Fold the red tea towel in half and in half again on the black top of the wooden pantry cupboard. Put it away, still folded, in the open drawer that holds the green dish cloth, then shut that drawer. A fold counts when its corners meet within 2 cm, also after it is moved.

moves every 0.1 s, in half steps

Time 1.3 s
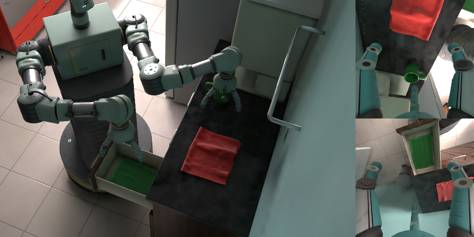C556 R461816427500600500591500542142t500418647i571541647m429541647e391767435 L554822489500600500409500459142t500582647i571459647m429459647e486777476

R497498503 L499498501
L499496501
L500496500499500499500
L503494500498502496500
L507492498497504495500e501496501
L512488495497506492500e496490502
L518484495495508488500e497486503
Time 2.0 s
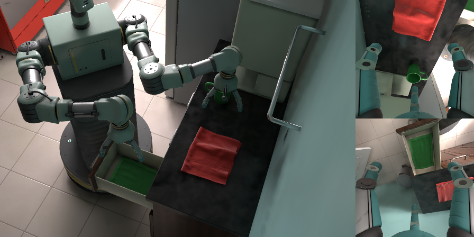C556 R461817427500600500591500542142t500418647i571541647m429541647e391767435 L555821488502600499408502460142t500582647i571459647m429459647e486776476

L524480491493510483500e497484503
L529478491493510481500e499482504
L535472491493512478500e496480504
R497498500 L540468490494514473500e495476506
L545462492494516471500e493472507
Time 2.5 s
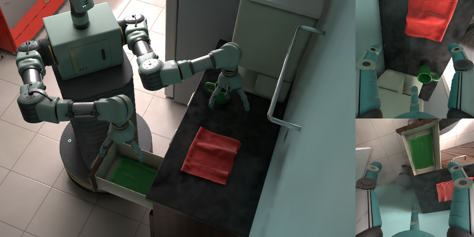C556 R461817427500600500591500542142t500418647i571541647m429541647e391767435 L563816486517598493406514468142t500582647i571459647m429459647e485772477

L549456490495518466500e493470507
L553450494498518463500e492468509
L558442495500520460500e491466510
L561436498503520457500e492464512
L562426502504522453500e489462512
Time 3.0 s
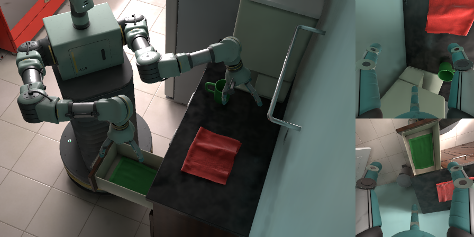C556 R461817427500600500591500542142t500418647i571541647m429541647e391767435 L574807484537592489409535479142t500582647i571459647m429459647e483765479

L564418506507522450500e488460513
L564408512512520447500e487460515
L565398517516518445500e485458516
L562390520521518443500e484458518
L558380528526516440500e483456519
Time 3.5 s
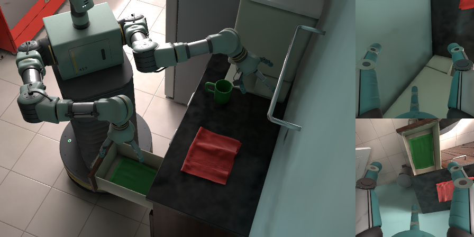C556 R461816427500600500591500542142t500418647i571541647m429541647e391767435 L589787487568572489427569497142t500582647i571459647m429459647e480755482

L555372535530514439500e481456521
L548362540534510437500e482456524
L541354544537506437500e482458524
L534348543537502437500e482462524
L525344541534496437500e481466521
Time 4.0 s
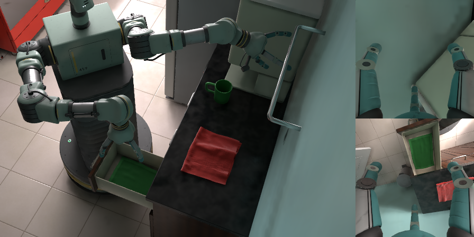C556 R461817427500600500591500542142t500418647i571541647m429541647e391767435 L599759494592539498462590520142t500582647i571459647m429459647e476745488

L516342530526490435500e484474515
L507340517514486433500e485484508
L498344496503484430500e489496501
L489354477496488432500
L482374457495492434500
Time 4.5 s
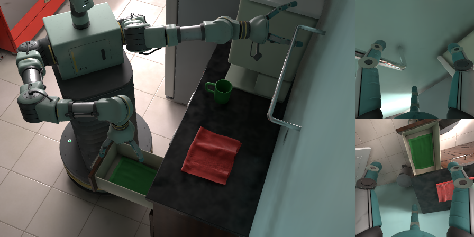C556 R461817427500600500591500542142t500418647i571541647m429541647e391767435 L602730495600497508500596528142t500582647i571477649m429459647e473741490

L475386443496496435500i501492498e501518487
L466402435498498439500i503474497e506526481
L455414442495494445500i510463494e510528480
L480486504501500499500i514458491
R483494504 L479482506i515455489
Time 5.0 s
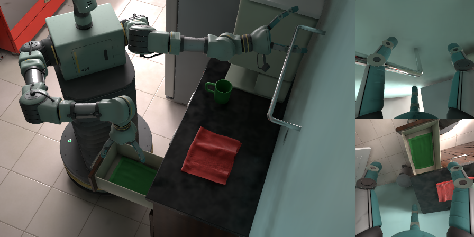C556 R462817426499600500591501542142t500418647i571541647m429541647e390767434 L603728485597478506520595525139t500582647i567489649m429459647e473742490

Li517451486
L480480514i512455485
L484480515i508463486
Li504470488e503498503
Li501475490e501480517
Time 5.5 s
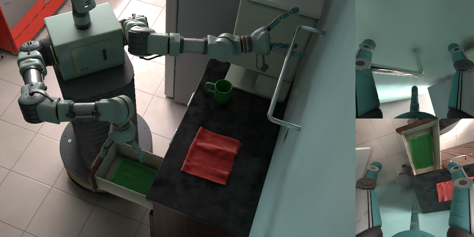C556 R462817427499600500591500542142t500418647i571541647m429541647e390767435 L603730485597479506518591537142t500582647i581456641m429459647e474743489

L479472511i497476492e502464531
Li494478494e505452542
Li493479495e509444553
Li491482497e514438560
Li491483498e518436567
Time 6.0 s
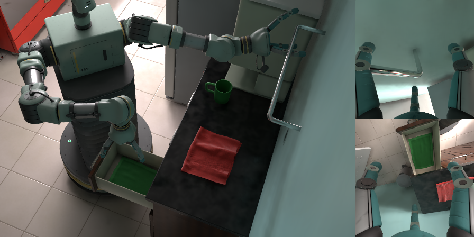C556 R462817426499600500591500542142t500418647i571541647m429541647e390767435 L603730485597479507518591537142t500582647i578453642m429459647e474736495

L479466511i490484498e524438572
L479468511i489484499e527442572
L470480516i488485499e510462549
L459494520i488486500e488482519
L433508524i487486500
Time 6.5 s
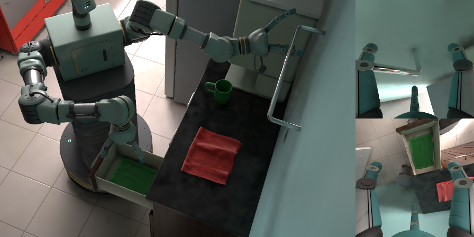C556 R462817426499600500591500542142t500418647i571541647m429541647e390767435 L602731485597478507517591537142t500582647i575453644m429459647e476728504

R490494505 L414518525484506500500t500497500i488496502m503502500
L418522518494508492500t500488500i487508501m510506500e453498496
L437526508506510481500i490509501m510506500e478506489
L463534497517512472500t500491500i491506500m509505500e505524473
L484544485525512469500t500494500i492507500m510505500e524540457
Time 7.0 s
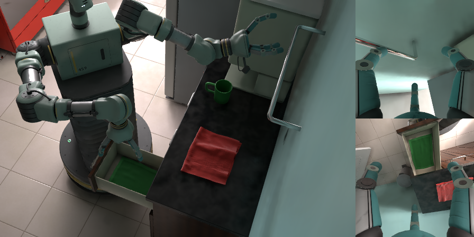C556 R460816427500600500591500542142t500418647i571541647m429541647e391767435 L587736488595468502529588538121t500569647i559465647m441466647e468728502

R504502498 L493546478529512464500t500495500i491507500m510505500e531556444
L491542476530512463500t500495500i491506500m509506500e532568437
L487538478530512463500t500494500i491506500m509506500e534582431
L485536481532510461500t500493500i491506500m510506500e534594428
L486536482532510461500t500492500i490506500m510505500e533622417
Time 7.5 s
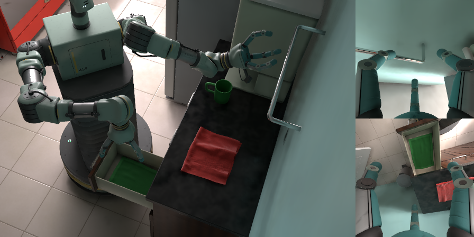C556 R461817427500600500591500542142t500418647i571541647m429541647e391767435 L586744483584447486552568552091t500559647i545474647m456475647e473741491

R497496503 L487536481532510461500t500491500i490506500m510506500e531654410
L489538479532510461500t500491500i490506500m510506500e530672415
L489536477532510461500t500492500i489506500m511506500e537674431
L489536477532510461500t500491500i494503500m505503500e545664452
L487534478532510461500t500488500i495503500m505503500e548662467
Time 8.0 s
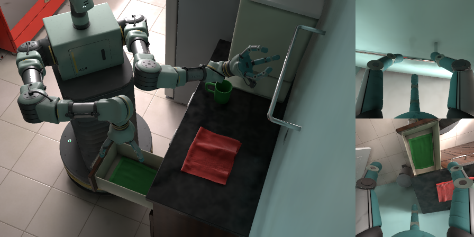C556 R461817427500600500591500542142t500418647i571541647m429541647e391767435 L584751478566432467570539560062t500544647i531482647m469482647e480771476

L487536481530510460500t500488500i496502500e551664481
L487536481532510461500t500497499i495503499m505503499e556664494
L489536479532510461500t500490497i485509495m514508495e560662510
L487534478532510461500t500497499i497502499m503501499e561662525
L487532478532512461500t500491498i493504497m507504497e563654537
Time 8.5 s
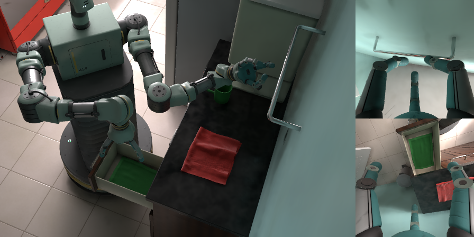C556 R461817427500600500591500542142t500418647i571541647m429541647e391767435 L582759473544427448580506560039t500532645i521488645m479487645e491803475

L484530478532510461500t500501501i507496502m493496502e565644550
L484528478532510461500i507496502e566634561
L483526477532510461500e568616568
L483524474532510461500t500501501e565594568
L480522474532510461500e562570566
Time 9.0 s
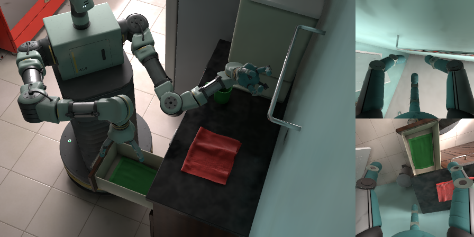C556 R461817427500600500591500542142t500418647i571541647m429541647e391767435 L579764468523431432581475553048t500533646i528484646m473484646e504829486

L477520472532512461500e559548560
L474520469532512461500e554536556
L472518465533512463500e551524551
L469516462533512463500
L468512461533512463500e553516555
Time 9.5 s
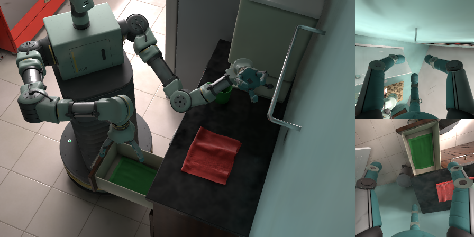C556 R461817427500600500591500542142t500418647i571541647m429541647e391767435 L573769460498447415573441536049t500533647i528484646m473484646e514836497

L464508460533512463500e553514558
L462506458533510463500e551504554
L461504460532510464500e545494543
L470502471524508473500e534488528
hold
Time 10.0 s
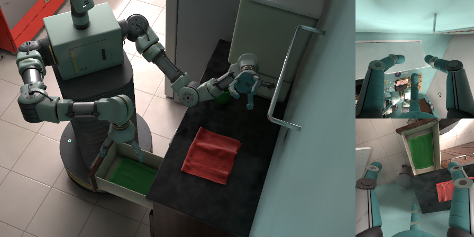C556 R461817427500600500591500542142t500418647i571541647m429541647e391767435 L567771452482467407559421517049t500533647i528484646m473484646e524837506

hold
hold
L496496502
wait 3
L496494502
L493492502
hold
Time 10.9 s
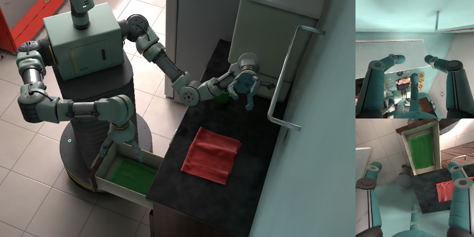C556 R461817427500600500591500542142t500418647i571541647m429541647e391767435 L566771452481469407558420515049t500533647i528484646m473484646e525836507

hold
hold
hold
R510506504498498496500t500507500i494496500m506496500 L476484476511504488500
R524516506497496495500t500512500i490494500m510494500 L456474450518506476500
R534522506495496493500t500511500i490495500m510495500 L440468429526510467500e530454508
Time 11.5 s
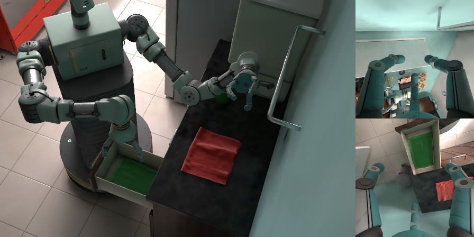C556 R463818427501600500591499542133t500425647i564537647m436537647e392768435 L563770449479473406554416511049t500533647i528484646m473484646e526834507

R539524508497496492500t500509499i491495499m509495499 L436474422529510464500e531444504
R540524509495494490500t500506500i491495500m509495500 L442482427530510463500
R540526509495494490500t500505500i491494500m509494500 L450492439530510463500
R540526509495494490500t500505500i490494500m510494500 L459500453530510463500
R540526509495494490500t500507500i490494500m510494500 L468504464532510464500e540434524
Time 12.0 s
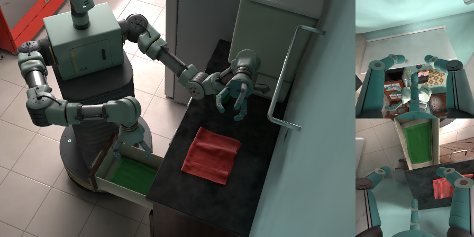C556 R471823428507600497589496546103t500437647i550529647m450529647e397772435 L552768435468500405531406490049t500533647i528484646m473484646e532823508

R540526509495494490500t500508500i490494500m510494500 L473508468532512464500
R540526509495494490500t500508500i490494500m510494500 L476510470532512464500
R540526509495496490500t500508500i490494500m510494500 L476512470530510463500
R540526509495496490500t500508500i489494500m511494500 L476514470530510463500
R539524508495496490500t500508500i489494500m511494500 L476518470530510463500
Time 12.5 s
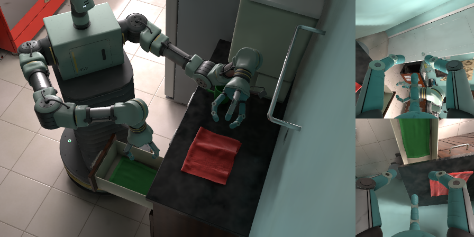C556 R480829429513599494587492549071t500450647i535520647m465520647e402777436 L547771428465528411505405468049t500533647i528484646m473484646e538809512

R540526509495494490500t500512500i490494500m510494500 L477520472530510463500
R540526509495494490500t500512500i495497500m505497500 L480524474530510463500
R540526509495494490500t500512500i496498500m504498500 L483526477530510463500
R540526509495494490500t500509500i499499500m501499500 L486532480530510463500
R540524509495494490500t500503499i493496498m507496498 L487536481530510463500e493436493
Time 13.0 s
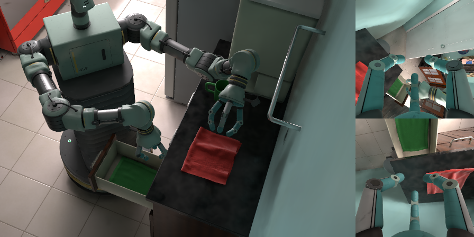C556 R489834431519598492584488553045t500467647i525514647m475514647e407783437 L544777423469555422479416449049t500533647i528484646m473484646e538796510

R540526509495494490500t500503500i499500500m501500500 L492546482530510463500e491444495
R540526509494496492500t500504499i496498499m504498499 L496558483532510464500e487454491
R540526509494496492500t500509498i492496497m508496497 L503574487530512466500
R540526509495496490500t500501500i501500500m499500500 L508586491530512466500
R540526509495494490500t500499501i505502501m496502501 L515600495532512464500
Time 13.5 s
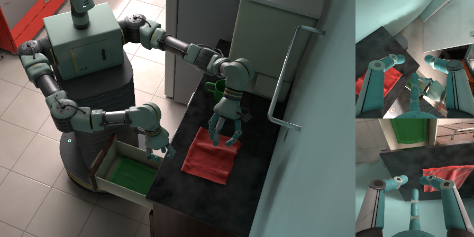C556 R498840432525596489582485556030t500474645i518511645m482511645e412788440 L544791420480576438456437436049t500533647i528484646m473484646e536788509

R542524507495494490500i506503502m494503502 L520608499530512463500
R540524509495494490500i503502501 L523612501530512463500e492510488
R540524509495494490500 L526616504530512463500e492514488
R540526509495494490500 L527616505530510463500
R540526509497494492500 L526618507532510464500
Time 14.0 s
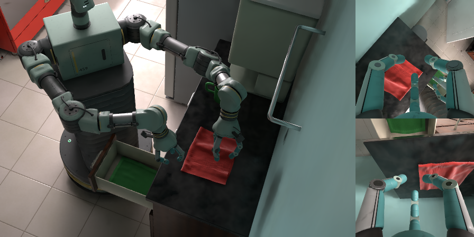C556 R506845433531594487579483559040t500472647i524514647m476514647e417793443 L550812420495589455440461430049t500533647i528484646m473484646e536790507

R540526509495496490500 L524620506532512464500e481524473
R540526509495494490500 L526620504532512464500e477524469
R539526508495496490500e519524517 L526618504530512463500e477522469
R540524509495494490500e531532528 L526618504530512463500e470526465
R540524509495496490500 L527618505530512463500e466530460
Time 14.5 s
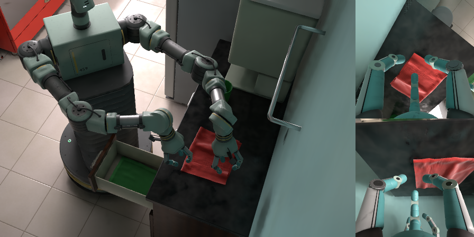C556 R516851435537592486575479563040t500472647i524514647m476514647e423798446 L557839421518596477428497431049t500533647i528484646m473484646e533795503

R537524509495494493500 L524612506529510464500e460536454
R527516505497496495500 L519580506520508475500e470530465
L507542504510504485500
L502514504
R497498503499500499500
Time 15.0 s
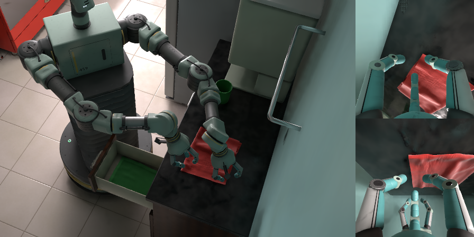C556 R521855435541590485572478565040t500472647i524514647m476514647e426802450 L561854422532594488426517435049t500533647i528484646m473484646e529800499

hold
hold
R497528500 L498528506
R500556500 L499556510
R500576500500502500500 L499576513
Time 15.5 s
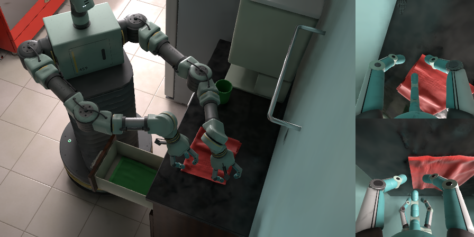C556 R521858435541590485572478565040t500472647i524514647m476514647e427804451 L561858422532594488426517435049t500533647i528484646m473484646e529802499

R500574500 L499576513500502500500
R497564500 L499564510
R496548502 L498548506
R496528502 L496530504
R496514502
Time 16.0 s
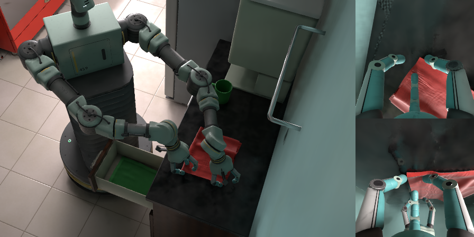C556 R522870435541590484573478565039t500472646i524514646m476514647e427812453 L562870423532594488425517436049t500533647i528484646m473484646e529809500

hold
Lm499500500
hold
Rt500498501i502499501 Lm498500501
Rt500502501i498497501m504498500 Lt500497500i497502500m502502501
R496506504t500503501 L497504503t500496500i496502500
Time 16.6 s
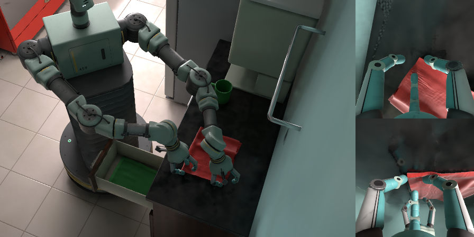C556 R522870435541590484573479565037t500474646i522514646m477513647e428812453 L561871423532594487425517436047t500531646i528484646m473483646e529809500

R496504504t500503501i497497500m505498500 L496504504t500496500i496502500m503503500
R496504504t500504501i496496500m505497500 Lt500496500i496502500m503503500
R495504503t500504500m504497500 L496502504t500496500i496502500m503503500
R493504505t500504500i497497500m505497500 L493502505t500496500i496502500m503503500
R493504505t500504500i497497500m505497500 Lt500496500i496502500m503503500
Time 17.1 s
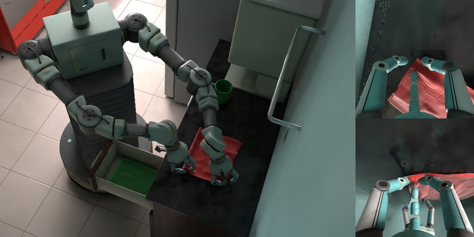C556 R521871435541590484573479565022t500481646i516510646m484509647e427812452 L561871423532594488425517436033t500524646i521488646m479487646e529809500

R493504505t500504501i497497501m505497500 L493502505t500496500i496502500
R493504505t500503501i497497501m505497500 L493502505t500497501i496502500m502503501
Rt500504500i497497500m505497499 L495502506t500497501i496503500m502503501
R493504505t500504501i496496500m505497500 L495502506t500496500i496503500m503503500
Rt500504501i496496500m505497500 L495504506t500495500i496503500m503503500
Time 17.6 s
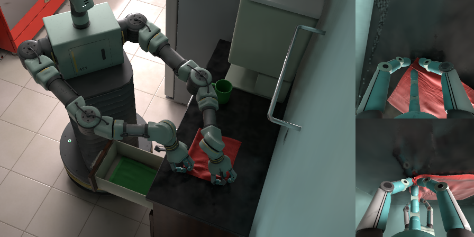C556 R521871435541590484573478565007t500488646i510507646m491505647e426812452 L560871424532594488425517436021t500518646i516491647m484490646e529810501

R492504503t500504500m505498500 L495504506t500496500i496502500m503503500
Rt500505500i496496500m506497499 L495502506t500496501i495502500m503503501
R493506505t500506500i495496500m506496499 L495502506t500496501i495502500m503503501
R493506505t500500499i495495499m502497498 L495502506t500496500i495503500m503503500
R493508505t500506497i494494496m508494495 L493504505t500495500i495503500m504504500
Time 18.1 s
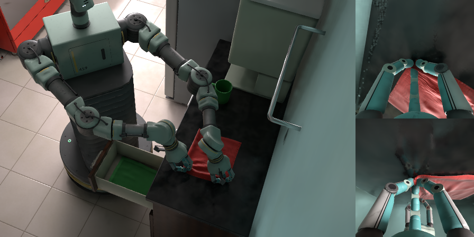C556 R520871436541590484573478565003t500491648i507506649m493506649e426812451 L559871424532594488425517436007t500511647i509494647m490493647e530810501

Rt500511494i487490491m515490491 Lt500495500i495503500m504504500
Rt500516492i482487487m521487487 L493504505t500495500i494503499m504503500
Rt500517492i481487487m521486486 Lt500494499i493504498m500502499
R490504502 L493502502t500498499i495503498m502503499
R471492485501500499500 L477490487t500493496i489506494m508507495
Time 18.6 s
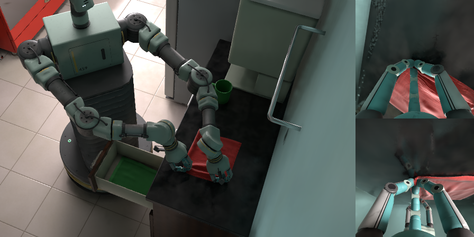C556 R520871435541590484573478565001t500492647i506507648m494506649e425812451 L559871424532594487425517436002t500507648i507496649m491492647e530810501

R445478465500500497500 L456478469t500489493i484509489m515511491
R421470444498500493500 L435472453t500485492i480511486m519513488
R414464440496500489500t500514492i484487488m518487487 L426468448t500489494i485508490m514510491
R436448470t500510495i489490493m513490492 L437458466t500492496i489505494m510508495
R468428509t500509496i491491494m512491493 L458444493
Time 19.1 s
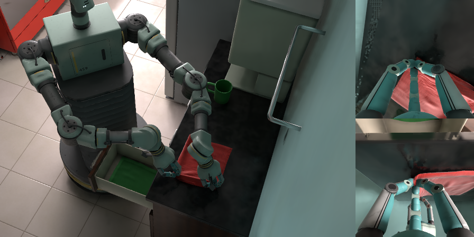C556 R508867427545587483572476565001t500492648i506507648m494506649e410811439 L548867416532594488425518436001t500507647i507498648m492493647e523807494

R500414545500500500500 L486432525
R518414567500500503500 L507428549
R529430582502500504500 L521440570i489504494
R534448591502500504500 L528454580
R537470600 L531474589
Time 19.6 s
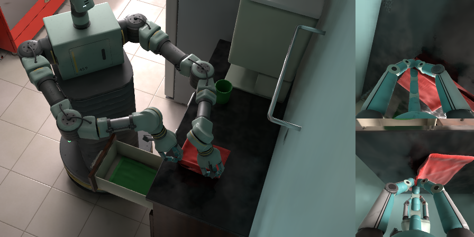C556 R510853437545588483572476565002t500491648i506506648m494506649e414801440 L548856423532594488425517436001t500507647i507498648m492493648e532799503

R534488600502500504500 L531490589
R524496575 L523498568
R514498544
hold
hold
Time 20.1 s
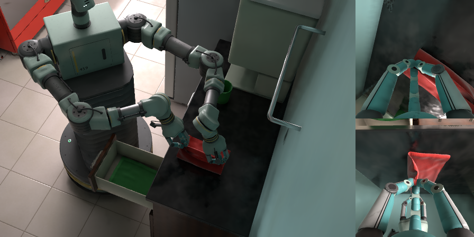C556 R516851452543589483573477565002t500491648i506506648m494506649e422799446 L554855436532594488425517436001t500507647i507498648m492493648e540799514

hold
hold
R497498503
hold
R495496503
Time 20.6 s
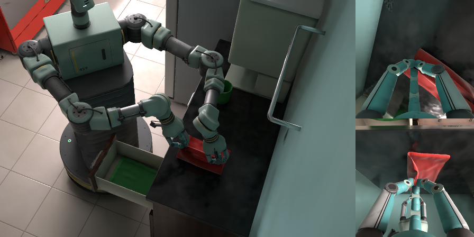C556 R516851452543589484572477565002t500491648i506506648m494506649e422800446 L554855437532594488425517436001t500507647i507498648m492493648e540799514

L499496501
hold
hold
hold
R509506524 L510506522
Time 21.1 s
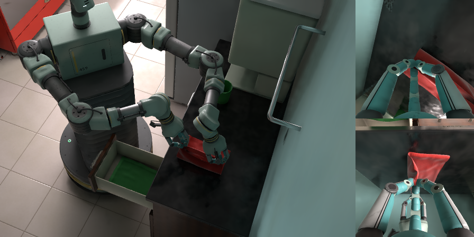C556 R516851452543589484572477565002t500491648i506506648m494506649e422799446 L554855437532594488425517436001t500507647i507498648m492493648e540799514

R521516545500498500500 L520514541500498500500
R529530563 L527526554
R532538566 L528534556500498500500
R526548558500498503500 L521544548
R518556546 L515550540
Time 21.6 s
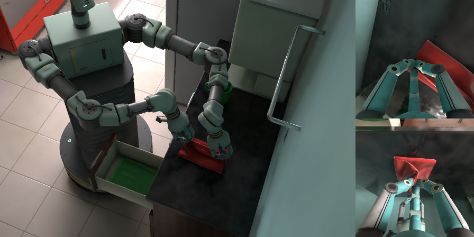C556 R522858463542589484572478566002t500491648i506506648m494506649e428803452 L559861446532594488426517435001t500507647i507498648m492493648e545802523

R509562532 L510554528
R504558522501500501500m511491493 L505550518t500492496m509507494
R502542513t500504497i496495496m505494495 L502536510t500498497i495501496m505505496
Rt500493498i506501498m494500497 Lt500508499i505495498m496499498
Rt500487499i513505499m487505498 Lt500514499i512491499m489496499
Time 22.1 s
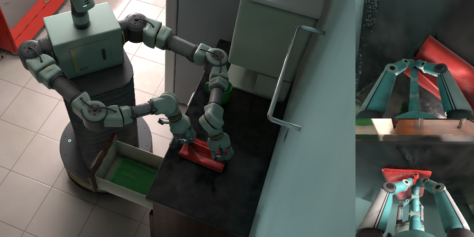C556 R523867467541590485572478566003t500490647i507506647m493505647e431810456 L560870449532594488426517435003t500510646i508498646m491493646e546807526

R500498503t500487499i514506499m486506499 L500498503t500514500i513490500m488495500
R503496508503500500500t500492500i509505500 L505496512501500499500i510494501
R507494517505500497500i504502500m496502500 L510494522504500498500t500503501i504497501m497498501
R510492522512500495500 L515494532505500497500i501499500
R510492525517500493500 L519494538508500497500
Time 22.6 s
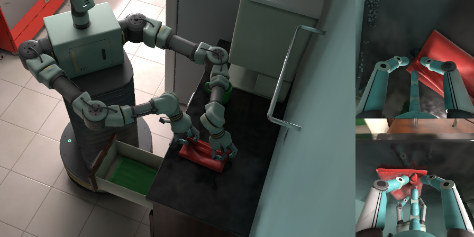C556 R525867469542590488572475565030t500477646i520511646m480511646e432811457 L562870452533594490426519436030t500523647i520488647m480489647e547806528

R510492528519500493500 L521492543510500495500
R510492528521500492500 L523492544511500496500
R512492529521500492500 L523492547511500496500
R512492529521500492500 L523494547511500496500
R509492526521500492500 L520492544511500496500
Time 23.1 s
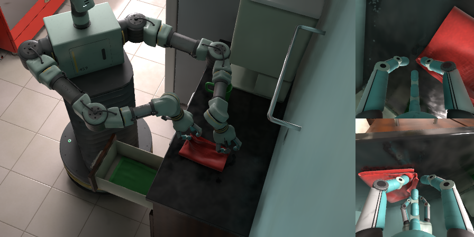C556 R528866474546589500570463561030t500477647i520511646m480511646e431814457 L567869460535594496426525437030t500523647i520488646m480489647e549804532

R507486522521500492500t500504500i497498500m503498500 L518494543512500495500
R499456513t500505500i496498500m504498500 L517494541512500495500
R489426501t500505500i496498500 L515494537512500495500
R457420476498496496500t500505500i496498500m504498500 L517494539511500496500
R423436451491492495500t500505500i496498500m504498500 L514488536510500495500t500503499i503498500m497498499
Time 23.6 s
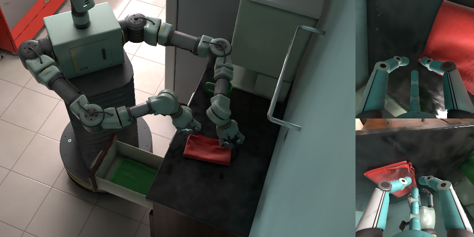C556 R526857475550586507568456558018t500484647i515509646m485509646e429812455 L572868469538592505427533440030t500523647i520488646m480489647e550802536

R397460433487490494500t500505500i496498500m504498500 L507458528t500512499i510494500m490494499
R383474421485490492500t500505500i496497500m504498500 L498428514504502498500t500515500i513493500m487492500
R377482418484488494500t500505500i496497500m504498500 L480422493503512505500t500511500
R377486418483488493500t500505500i496497500m504497500e375494424 L462440474502524513500m494497500
R377488418483488493500t500505500i496498500m504497500e373490433 L443462455503534518500
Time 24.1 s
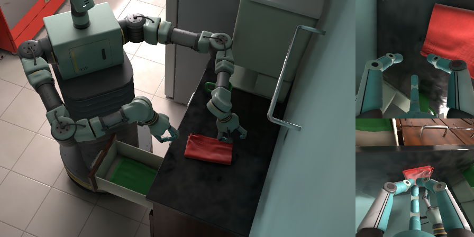C556 R503852459554584502561459568004t500492647i509505647m491505647e408810437 L569858469536593504422532447060t500538647i533481646m467481646e550796537

R377488418484488494500t500505500i495498500m504497500 L434478445503540521500
R377486418484488494500i495497500m505497500 L428484439501544523500
R377486418484488494500t500502499i497498499m503498499 L425488437501544523500
R377486418484488494500t500506497i494496496m506496496 L424488438501544523500
R377488418484488494500i494496496m507496496 L428490442501542523500
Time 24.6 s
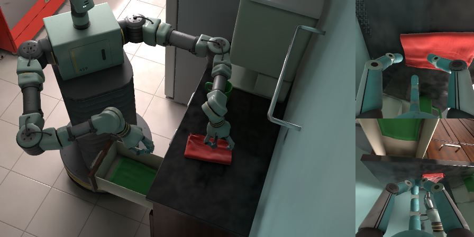C556 R479850442558581497554465577000t500494647i507504647m493504647e380809427 L555855457521598497406520473061t500538647i533481646m467481646e548795530

R377488418484488494500 L446492458501532517500
R383488424485490492500e362496496
R414490446488492495500m506496497 L487496491
R451494470
R481496488
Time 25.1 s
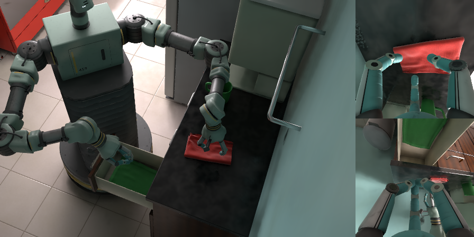C556 R462848430561579494548469582000t500494647i507504647m493504647e357808426 L549855452515599496402514483061t500538647i533481646m467481646e546795525

Ri495497497m505497497
Rt500505498
hold
R490500502 L493498505500502500500
R454510507500496497500 L477504517502512510500
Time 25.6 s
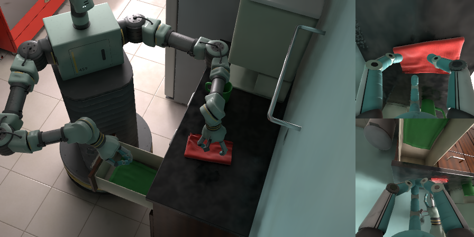C556 R461848430561579494548469582000t500494647i507505647m493505647e356808426 L549855452515599496402514484061t500538647i533481646m467481646e546795525

R414524512501492493500t500504497 L456510528505524518500
R381534517499488492500m505497497 L440516538507532525500
R364540518501488490500 L432518541507536528500
R361542519501486490500i495497497 L430520543508538531500
R361542518501486490500e351516566 L433524542508538531500
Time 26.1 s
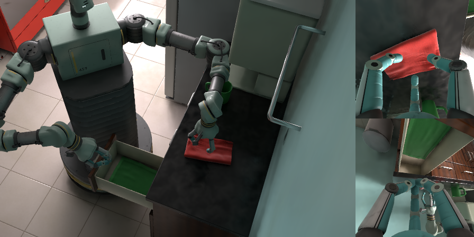C556 R441855432566576498540467585000t500494647i507505647m493504647e332814432 L539858459499600498400499504061t500538647i533481646m467481646e548797530

R364544518499486492500e359504572 L443536538507532525500
R367550518499486492500 L451550531505524518500
R379568519501488490500m505498497 L466558521
R396588518501490487500 L474558514
R427610516501494487500 L464542514498508496500
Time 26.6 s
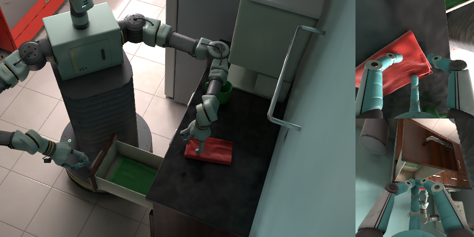C556 R414869436571570505529464589000t500494647i507505647m493505647e306815447 L529869464487599503403487519061t500538646i533481646m467481646e549803532

R454628513501496487500t500504498 L443524519496512489500
R477638511499498489500 L426510523495516485500
R488642511499500489500e513564512 L418502526495516482500
R494642510499500489500 L419504525493514478500
R495636509499502489500 L425504524491512474500m500500501
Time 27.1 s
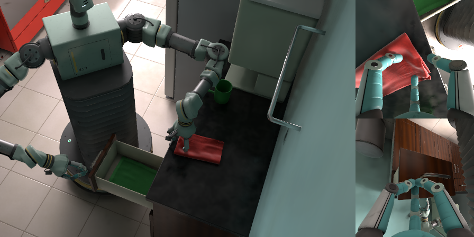C556 R410893438576564507525461589000t500494647i507505647m493505647e304826453 L517871468498600501404498528061t500538647i533481646m467481646e548804531

R496600507i496498497 L439506521489510467500
L450508517489506461500m500501501
L460510515487502457500
R500504503500500500500 L465510512486500456500
R501500501 L472510510484498454500m500503500
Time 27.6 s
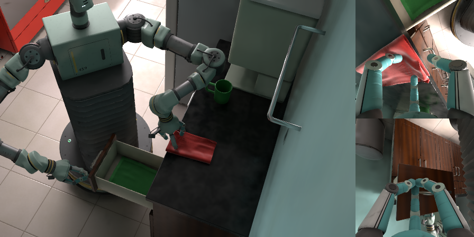C556 R410906439579561506524461589000t500494647i507505646m493505647e306834455 L507873471527596492409528531062t500538647i533480646m467479647e544802521

Rt500503498m504498498 L479510508484498454500e454474416
L483510507484496454500i501501501m500504500e445464408
Ri495497498 L486510507484496454500i501502501e427460398
L488510505484496454500e414452392
L490510505484496454500i500503500m500504500e397450387
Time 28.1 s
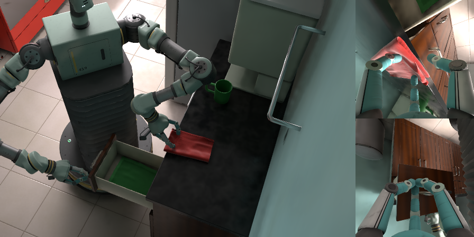C556 R410906438579561506524460589000t500494646i507505647m493505647e306834455 L504875472555582483422558525062t500538647i533479647m467480647e533796503

L497502503489496455500e395462399
L501494501496496456500
R500496503 L506490500499496462500i500503499m500504499
L508488499501498469500i500501499m500501499
L508490499500498479500i500499500m500498500
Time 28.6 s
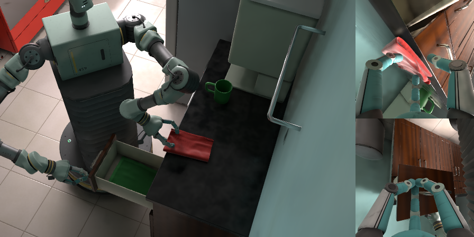C556 R410906438579561506524460589000t500494646i507505647m493505647e306834455 L505874471575564483440577522060t500538647i533482646m467484646e514790487

hold
Li500499500
Lm500499500
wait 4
R504496501 L500500503
R506496502
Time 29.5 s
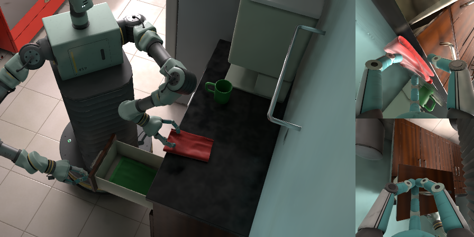C556 R410906438579561506524460589000t500494646i507505647m493505647e306834455 L505873471577561483442579522061t500538647i533481646m467481647e511790485

hold
R503496503
hold
L501498501
hold
Lt500496500i496502500m504502500
L503494503t500495500
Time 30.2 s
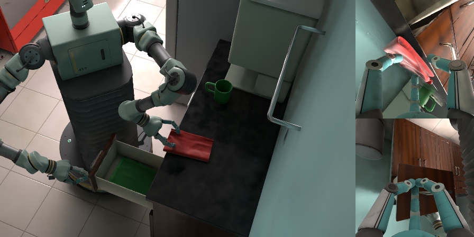C556 R410906438579561506524460589000t500494646i507505647m493505647e306834455 L506873471577561483442579522057t500536646i532482646m469482647e511790485

L503490503t500495500i496502500m504502500
L503488503t500495500i496502500m504502500
L500488503t500495500i496502500m504502500
L500490503t500495500i496502500m504503500
L497490503t500495500i496502500m504503500
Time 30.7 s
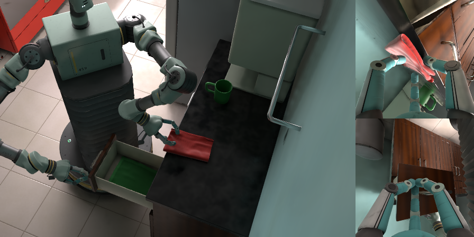C556 R410906438579561506524460589000t500494646i507505647m493505647e306834455 L506872471577561483442579522042t500528646i526485646m475485647e512789485

L497490503t500495500i496502500m504502500
L496490504t500495500i496502500m504502500
L498490506t500495500i496502500m504502500
L499492504t500495500i496502500m504502500
L497492503t500495500i496502500m504502500
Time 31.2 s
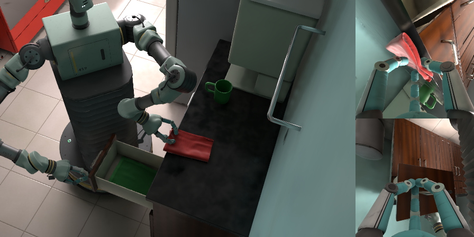C556 R410906438579561506524460589000t500494646i507505647m493505647e306834455 L505870471577561483442579522028t500520646i520488646m480489647e511787485

Lt500495500i496502500m504502500
L497494503t500495500i496502500m504503500
L497494503t500495500i496503500m504503500e488490495
L497492503t500495500i496503500m505503500e488486495
L497492503t500495500i496503500m505502500e488484495
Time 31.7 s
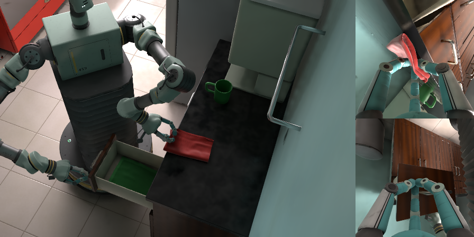C556 R410906438579561506524460589000t500494646i507505647m493505647e306834455 L504869472577561483443579522014t500512647i514492647m486492647e510786484

L496492504t500495500i496502500m505502500e490490496
L496494504t500495500i496502500m505503500
L496494504t500495500i495502500m505503500
L496494504t500494500i495503500m505504500
Lt500493499i494504499m507504499
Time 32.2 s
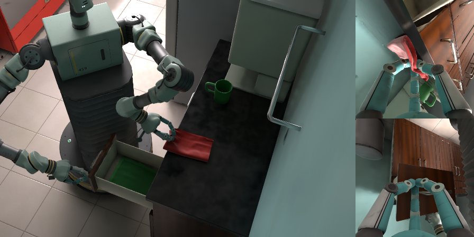C556 R410906438579561506524460589000t500494646i507505647m493505647e306834455 L503868472577561483442579522006t500508649i511493648m490493649e509784484

Lt500497498i493504499m508505498
Lt500494497i495503497m506505496
L500494503501500501500t500488494i489507493m513509492
L503480503503500508500t500483492i483510489m518512488
L504464501505498518500t500481490i480512487m522514485
L507452501506496527500
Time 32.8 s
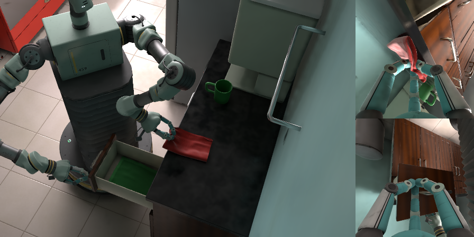C556 R410906438579561506524460589000t500494646i507505647m493505647e306834455 L503867472576563484441577523004t500507648i509493648m491493649e511782486

L508448499507496528500
L507460501506496521500
L504476501502498513500
hold
hold
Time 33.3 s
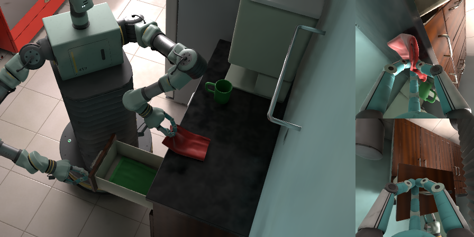C556 R410906438579561506524460589000t500494646i507505647m493505647e306834455 L504860472566574488430567524004t500506648i509493648m492492649e520776494

hold
hold
L504452498499504507500
L507408495499506513500
L509370492498510520500e545414588
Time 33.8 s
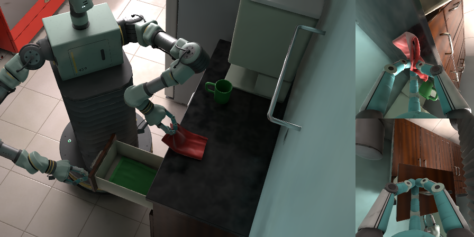C556 R410906438579561506524460589000t500494646i507505647m493505647e306834455 L505852471563577487427564525004t500506648i509493648m492492649e522771498

L509358490499512523500e544416598
L499358480499512523500e534424589
L482368466497512521500e512438562
L453400445498508514500
Rt500504498 L425432428
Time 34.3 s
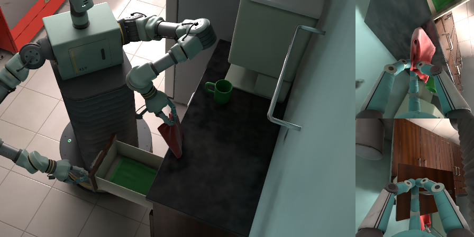C556 R410906439579562506524461589000t500494646i507505647m493505647e306834455 L501828464551584481421554530004t500506648i509493648m492492649e528756513

L403460414500502503500
L394478409
L392492407
L397506411
L417540424499500499500
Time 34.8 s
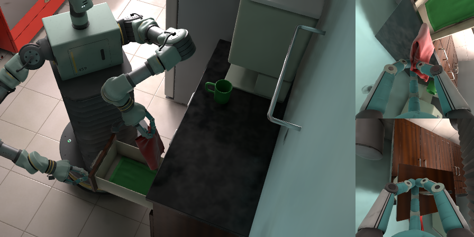C556 R410906438579561506524460589000t500494646i507505647m493505647e306834455 L481825446550585482421553530004t500506648i509493648m492492649e509754496

L443578441496500496500e434566423
L472610462495500493500e463586436
L497628479495502493500
L516634488497502495500
L528632493
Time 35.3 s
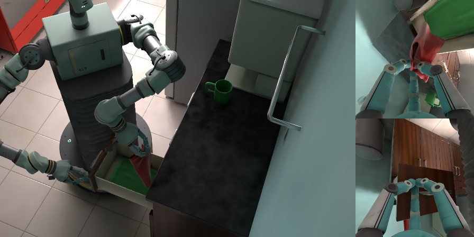C556 R410906438579561506524460589000t500494646i507505647m493505647e306834455 L477848438554582480423557529004t500506648i509493648m492492649e500769484

L535628491
L539624489
L531618492500500506500
L515610498504500511500
L485592511507500519500e517586499
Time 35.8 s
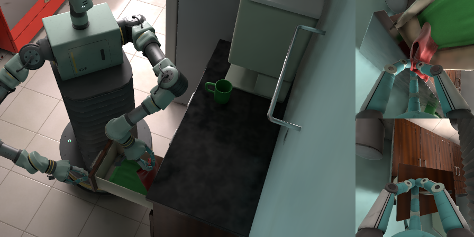C556 R410906438579561506524460589000t500494646i507505647m493505647e306834455 L482872436551584481422555530004t500506648i509493648m492492649e503786481

L457574518509500529500
L438562525512500535500
Ri495497497 L432558528514500539500
L432560528515500543500
L435562528516500546500
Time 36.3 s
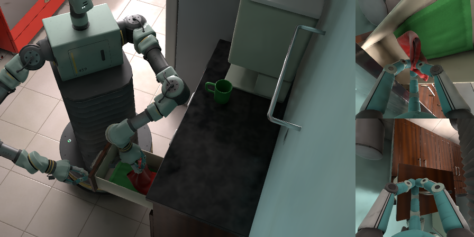C556 R410906438579561506524460589000t500494646i507505647m493505647e306834455 L470886441529595489411531534004t500506648i509493648m492492649e507801482

L439564526517500547500
L441564525517500547500
L443564525517500547500
L446564522516500546500
L453560520514500542500
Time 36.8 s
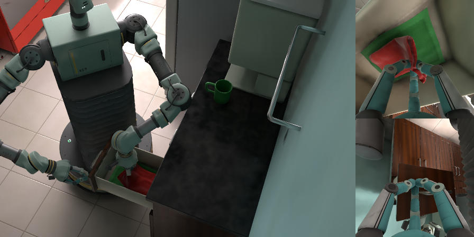C556 R410906438579561506524460589000t500494646i507505647m493505647e306834454 L457899446498600501406498535004t500506648i509493648m492492649e511817486

L457558518514500539500
L460556518512500538500
L463552518511500533500
L472538513507500525500
hold
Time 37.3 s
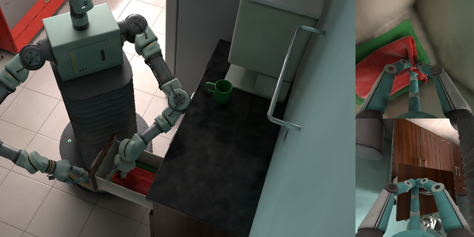C556 R410906438579561506524460589000t500494646i507505647m493505647e306834455 L449910449476597509410474534004t500507648i509493648m492492649e511830491

hold
Rt500503498
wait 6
Lt500489493i487510491m515511489
Lt500503497i499503496m502504495
Lt500513498i508497499m491498497
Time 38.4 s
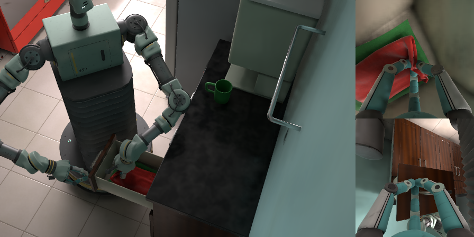C556 R410906438579561506524460589000t500493646i507505647m493505647e306834455 L449910449474596509410473534004t500508647i509494647m492493648e511832491

Lt500514499i510495500m489496498
Lt500512500i510495501m489495500
Lt500504501i505498501m495497501
Li501500500
Lt500499500
L500496503
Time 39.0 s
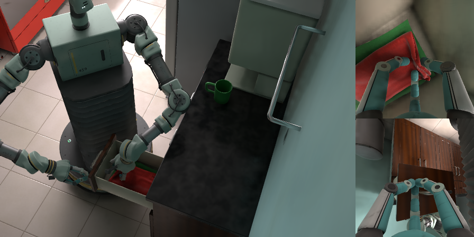C556 R410906438579561506524460589000t500493646i507505647m493505647e306834455 L448910449474596509410473534028t500522647i519489647m481489647e511832491

L500494503
hold
Rm505498498 L501494501
L500492503
hold
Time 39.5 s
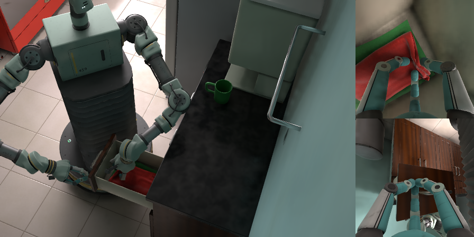C556 R410906438579561506524460589000t500493646i507505647m493505647e306834455 L448909449474596509410473534028t500522646i519490646m481489647e511832491

L500492503
L500490503
L502466504498500496500
L506440505497500492500
L514432502496504483500
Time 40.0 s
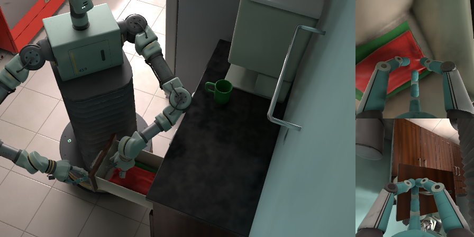C556 R410906438579561506524460589000t500493646i507504647m493505647e306834455 L449904449477597508409476534028t500522646i519490646m481489647e512829491

Rm505497497 L525440498496508475500
L534462492497514468500
L540480488496518462500
L544492486496520459500
L547498483497520458500
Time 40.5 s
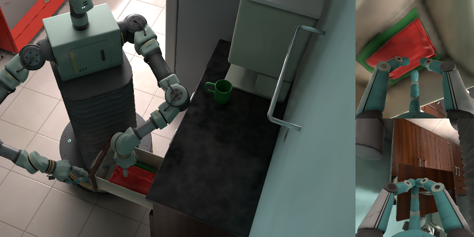C556 R410906438579561506524460589000t500493646i507504647m493504647e306834455 L457898447501600507410498544028t500522646i519490646m481489647e509817485

L550500483497520458500
L550500483496522456500
L550500483496522456500
L550502483496522456500
L550502483496520456500
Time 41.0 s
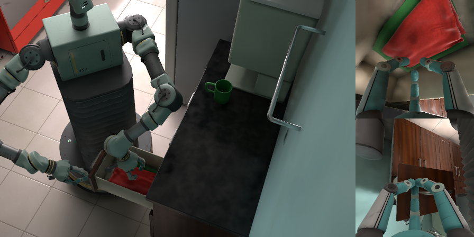C556 R410906438579561506524460589000t500493646i507504647m493504647e306834454 L466899444528596503420522555028t500522646i519490646m481489647e500809479

Rm505498498 L550502483496520456500
L550500483496520456500
L550502483496522456500
L550502483496522456500
L547502483496520459500
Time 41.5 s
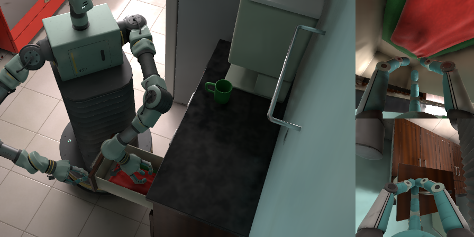C556 R410906438579561506524460589000t500493646i507504647m493504647e306834454 L478900439557582494441546566028t500522646i519490646m481489647e490807475

L535500488497514470500
L521498494497508482500
L508498499
L503498503500502497500
hold
L500498503
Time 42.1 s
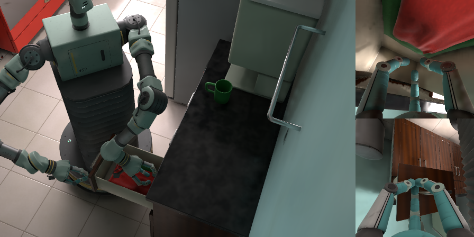C556 R410906438579561506524460589000t500493646i507504647m493504647e306834454 L482900437565575490450553568028t500522646i519490646m481489647e485807473

L501500501
L515512498
L528526493
L541538490
L540542490e515544510
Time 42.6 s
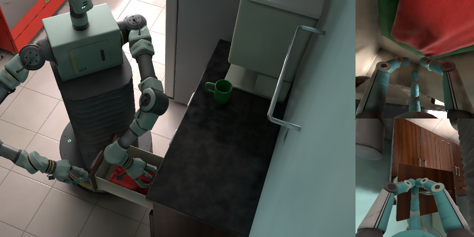C556 R410906438579561506524460589000t500493646i507504647m493504647e306834454 L486904436565575490449553568028t500522646i519490646m481489647e486810474

L531538501e515542510
L520530510
L510518522
L506508527
L503502532
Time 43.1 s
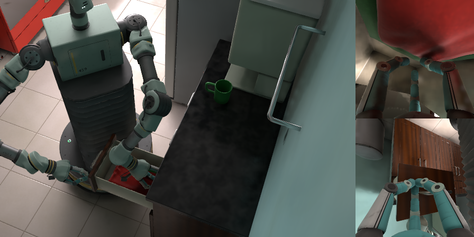C556 R410906438579561506524460589000t500493646i507504647m493504647e306834454 L489909439565575490450553568028t500522646i519490646m481489647e489815475

L502498531
L500488524
L497476513
L485464502
L471456496
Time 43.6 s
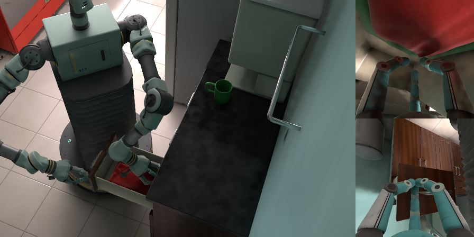C556 R410906438579561506524460589000t500493646i507504647m493504647e306834454 L488906441565575490450553568028t500522646i519490646m481489647e491812475

L460454494
L456454493
L466466494
hold
hold
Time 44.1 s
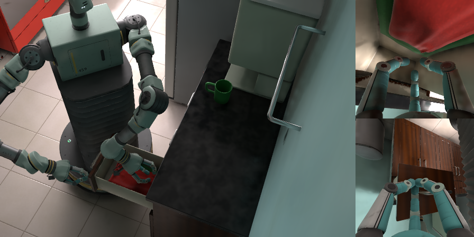C556 R410906438579561506524460589000t500493646i507504647m493504647e306834454 L481900440565575490450553568028t500522646i519490646m481489647e486806473

hold
hold
L512514492
L525530484
L533544478
L534546479
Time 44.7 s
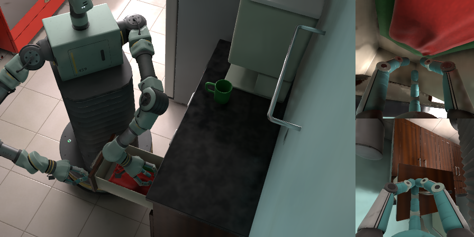C556 R410906438579561506524460589000t500493646i507504647m493504647e306834454 L483902438565575490449553568028t500522646i519490646m481489647e486810474

L526544486
L517536496
L508524509
L504510520
L502502528
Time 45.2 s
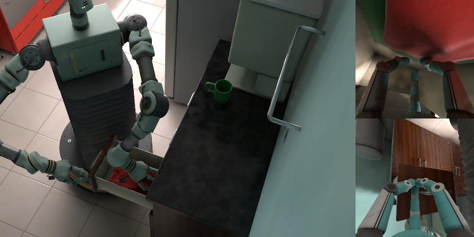C556 R410906438579561506524460589000t500493646i507504647m493504647e306834454 L487910437565575490450553568027t500521646i519490646m481489647e487815475

L503498530
L501498523
hold
hold
L502498504
hold
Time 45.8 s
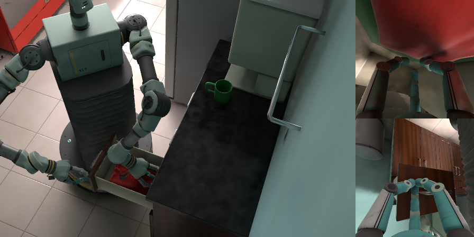C556 R410906438579561506524460589000t500493646i507504647m493504647e306834454 L487911440565575490450553568027t500521646i519490646m481489647e488815475

Lt500500501
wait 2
L500488503
L497476503t500501500
L488462505e503478497
L478452507
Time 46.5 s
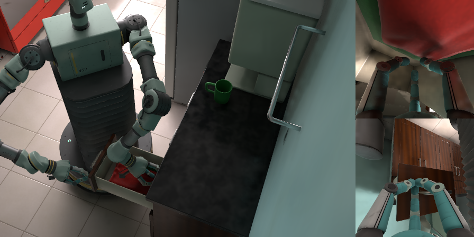C556 R410906438579561506524460589000t500493646i507504647m493504647e306834454 L486907441565575490450553568028t500522647i519490646m481489647e489813475

L468446509
L461444511
L468456509
hold
L493486505
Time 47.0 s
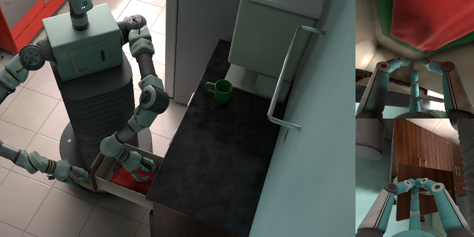C556 R410906438579561506524460589000t500493646i507504647m493504647e306834454 L481899442565575490450553568028t500522647i519490646m481489647e487806473

hold
L500496503
hold
L501498501
L511512494
L525530484
L534544479
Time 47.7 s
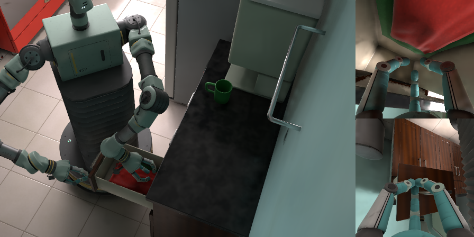C556 R410906438579561506524460589000t500493646i507504647m493504647e306834454 L482900441565575490450553568028t500522647i519490646m481489647e487807474

L537550476
L530546484
L521542492
L512528505
L505514515
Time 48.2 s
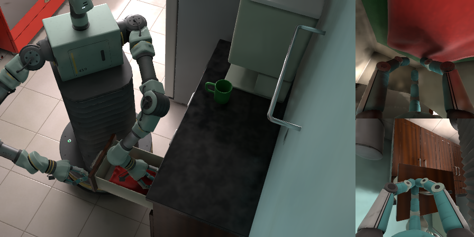C556 R410906438579561506524460589000t500493646i507504647m493504647e306834454 L487910438565575490449553568028t500522647i519490646m481489647e487815475

L501504523
L500500527
L500498527
L500498527
L500498521
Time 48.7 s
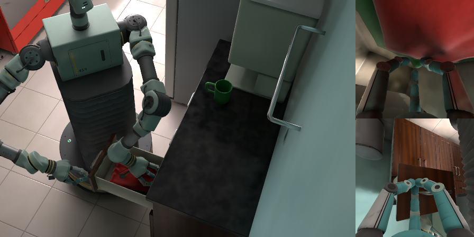C556 R410906438579561506524460589000t500493646i507504647m493504647e306834454 L487911442565575490450553568027t500521647i519490646m481489647e489815475

Ri495497497
L499488507
L496476504
L490462505
L479450506e497468495
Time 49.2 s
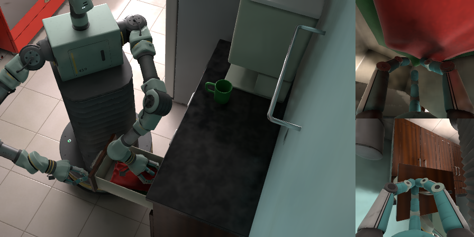C556 R410906438579561506524460589000t500493646i507504646m493504647e306834454 L487909444565575490450553568027t500521647i519490646m481489647e489812475

L472444507e493466493
L466442508
L472456507
L483472504
Rm504498497
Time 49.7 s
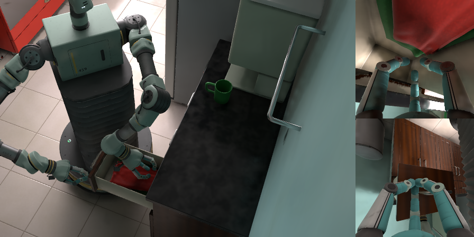C556 R410906438579561506524460589000t500493646i507504646m493504647e306834455 L481899445565575490450553568027t500521647i519490646m481489647e488805474

hold
hold
Ri495497498
hold
L501492501499496504500
Rm505498498 L504478501498486514500
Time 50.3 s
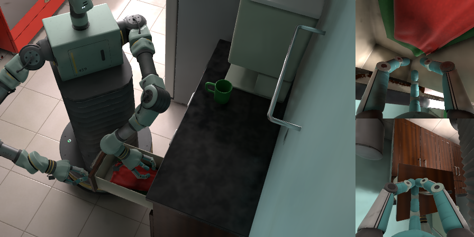C556 R410906438579561506524460589000t500493646i506504647m493504646e306834454 L481898445564576490448552568027t500521647i519490646m481489647e488805474

L509464502497476524500
L511454502498468533500
L511450502498466536500
L511448502497464537500
L511448502497464537500
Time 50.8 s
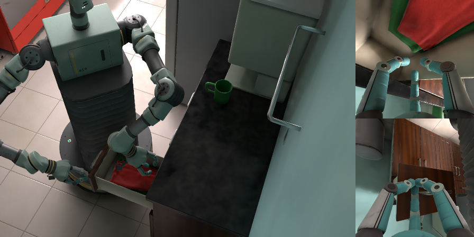C556 R410906438579561506524460589000t500493646i507504647m493504647e306834454 L482891445549587500427541555027t500521647i519490646m481489647e501800478

L511450502497464537500
L510456504498468533500
L507468504499478523500
hold
L501492501
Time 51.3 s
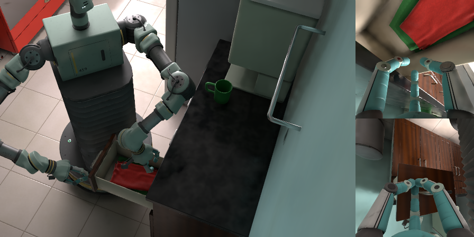C556 R410906438579561506524460589000t500493646i507504647m493504647e306834455 L483884445531595507412526539027t500521647i519490646m481489647e512797485

hold
hold
Rt500503498
L499482504
L493442507
R511498499 L490402515499500501500t500506500i506497500m495497500
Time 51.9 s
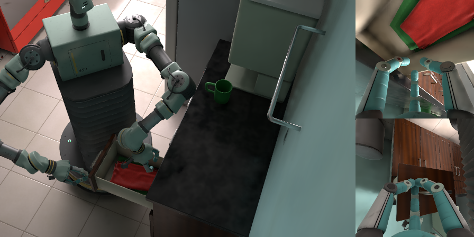C556 R410906438579561506524460589000t500493646i507504647m493504647e306834455 L483881445530595507411525539027t500521647i519490646m481489647e512795485

R538500493 L486378533498500509500t500515500i513492500m488493500e527426527
R567502485 L488376556495498517500t500522500i519489500m481489500e553432549
R588502476 L494386580493498529500t500524500i522487500m478488500e583452576
R599500470 L497398597491496537500
R607498466 L498404608493496542500
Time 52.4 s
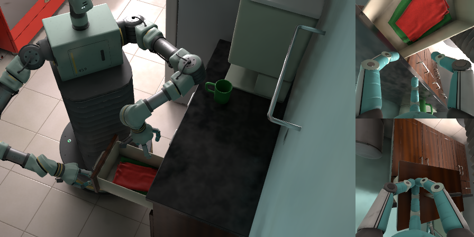C556 R419907436579561506524460589000t500493646i507504647m495504646e315838449 L480860454520598504409518537077t500548647i540477647m460477647e524783496

R612498463 L499418601492498539500i503498500
R614498462i495498497 L500444569
R614496462 L499470537498500514500
R612496460m502498499 L498488514
R614496459t500503498
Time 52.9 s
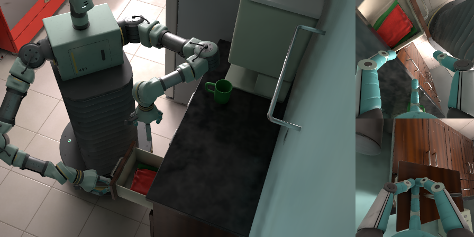C556 R442907427579562506524460589000t500492646i508504647m496504645e334843442 L479848468501600500407501536088t500552647i545474647m455474647e535781509

R615496460
R615496460
R615496460
R611496462i495498498m501498499
R600496466
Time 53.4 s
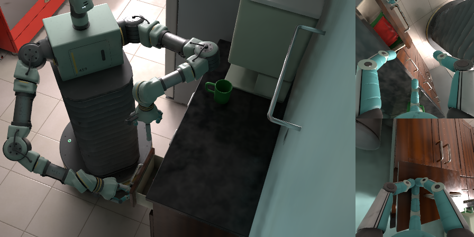C556 R464907419579562506524460589000t500492646i508504647m496504645e356846438 L479848469500600500407500536088t500552647i545474647m455474647e535782510

R587496471 L501498501
R571496477i496498497
R560496481m500498499
R551496484
R549496484
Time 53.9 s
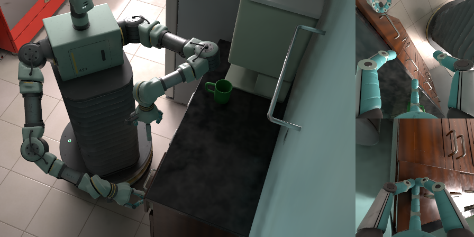C556 R478907414579562506524460589000t500492646i508504646m496504645e371847439 L479848469500600500407500536088t500552647i545474647m455474647e535782510

R547496486
R543496487
Rt500507497i491495495m504495497
Rt500512494i485492491m511491493
Rt500513494i482490489m512489491
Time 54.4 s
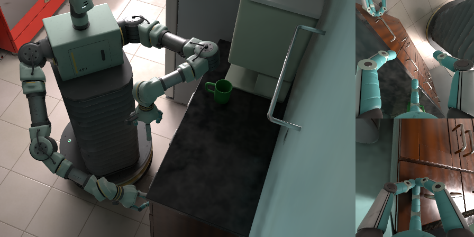C556 R483907412578562506524460589000t500494645i508504646m497505644e378847440 L479848469500600500407500536088t500552647i545474647m455474647e535781510

R514494499t500513494m512489491
Ri482491489m512489491 L501500501
Rt500513494m513488491
hold
R511492502m513488490
R491484508t500506496i487493492m507492494
R459474517t500490500i502502497m493500499
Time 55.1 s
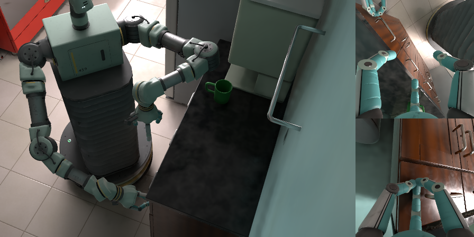C556 R483907412578562506524460589000t500495646i508504647m497506645e378847440 L479848468500600500407500536088t500552647i545474647m455474647e535782510

R426464523t500480500i515510499m480508501
R400462529t500477501i518511501m478510502
R391460532i515509502 L495496503
R389460532
R391460532m497501500
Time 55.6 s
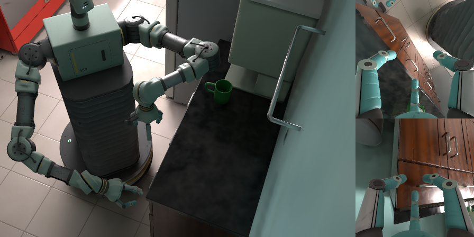C556 R466900416579562505525461589043t500471647i525514647m475515647e356842436 L479848469500600500407500536088t500552647i545474647m455474647e536782510

R398462530 L501498501
R425470524
R456480517
R481490510
hold
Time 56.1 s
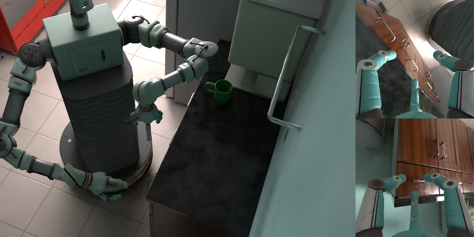C556 R452896420579562506524461589044t500470647i526515647m474515647e341838437 L479848469500600500407500536088t500552647i545474647m455474647e536782510

hold
hold
hold
hold
hold
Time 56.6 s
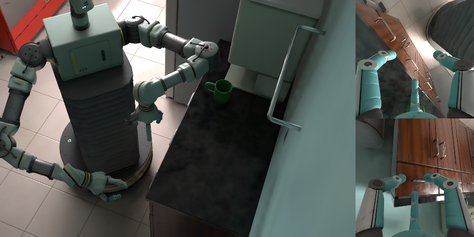C556 R452896420579562506524460589044t500470647i526515647m474515647e341838437 L479848469500600500407500536088t500552647i545474647m455474647e536782510

R499498501
hold
hold
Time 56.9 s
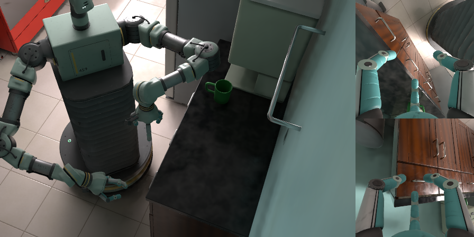C556 R452896420579562506524460589044t500470647i526515647m474515647e341838437 L479848469500600500407500536088t500552647i545474647m455474647e536782510

hold
hold
hold
hold
hold
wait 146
done
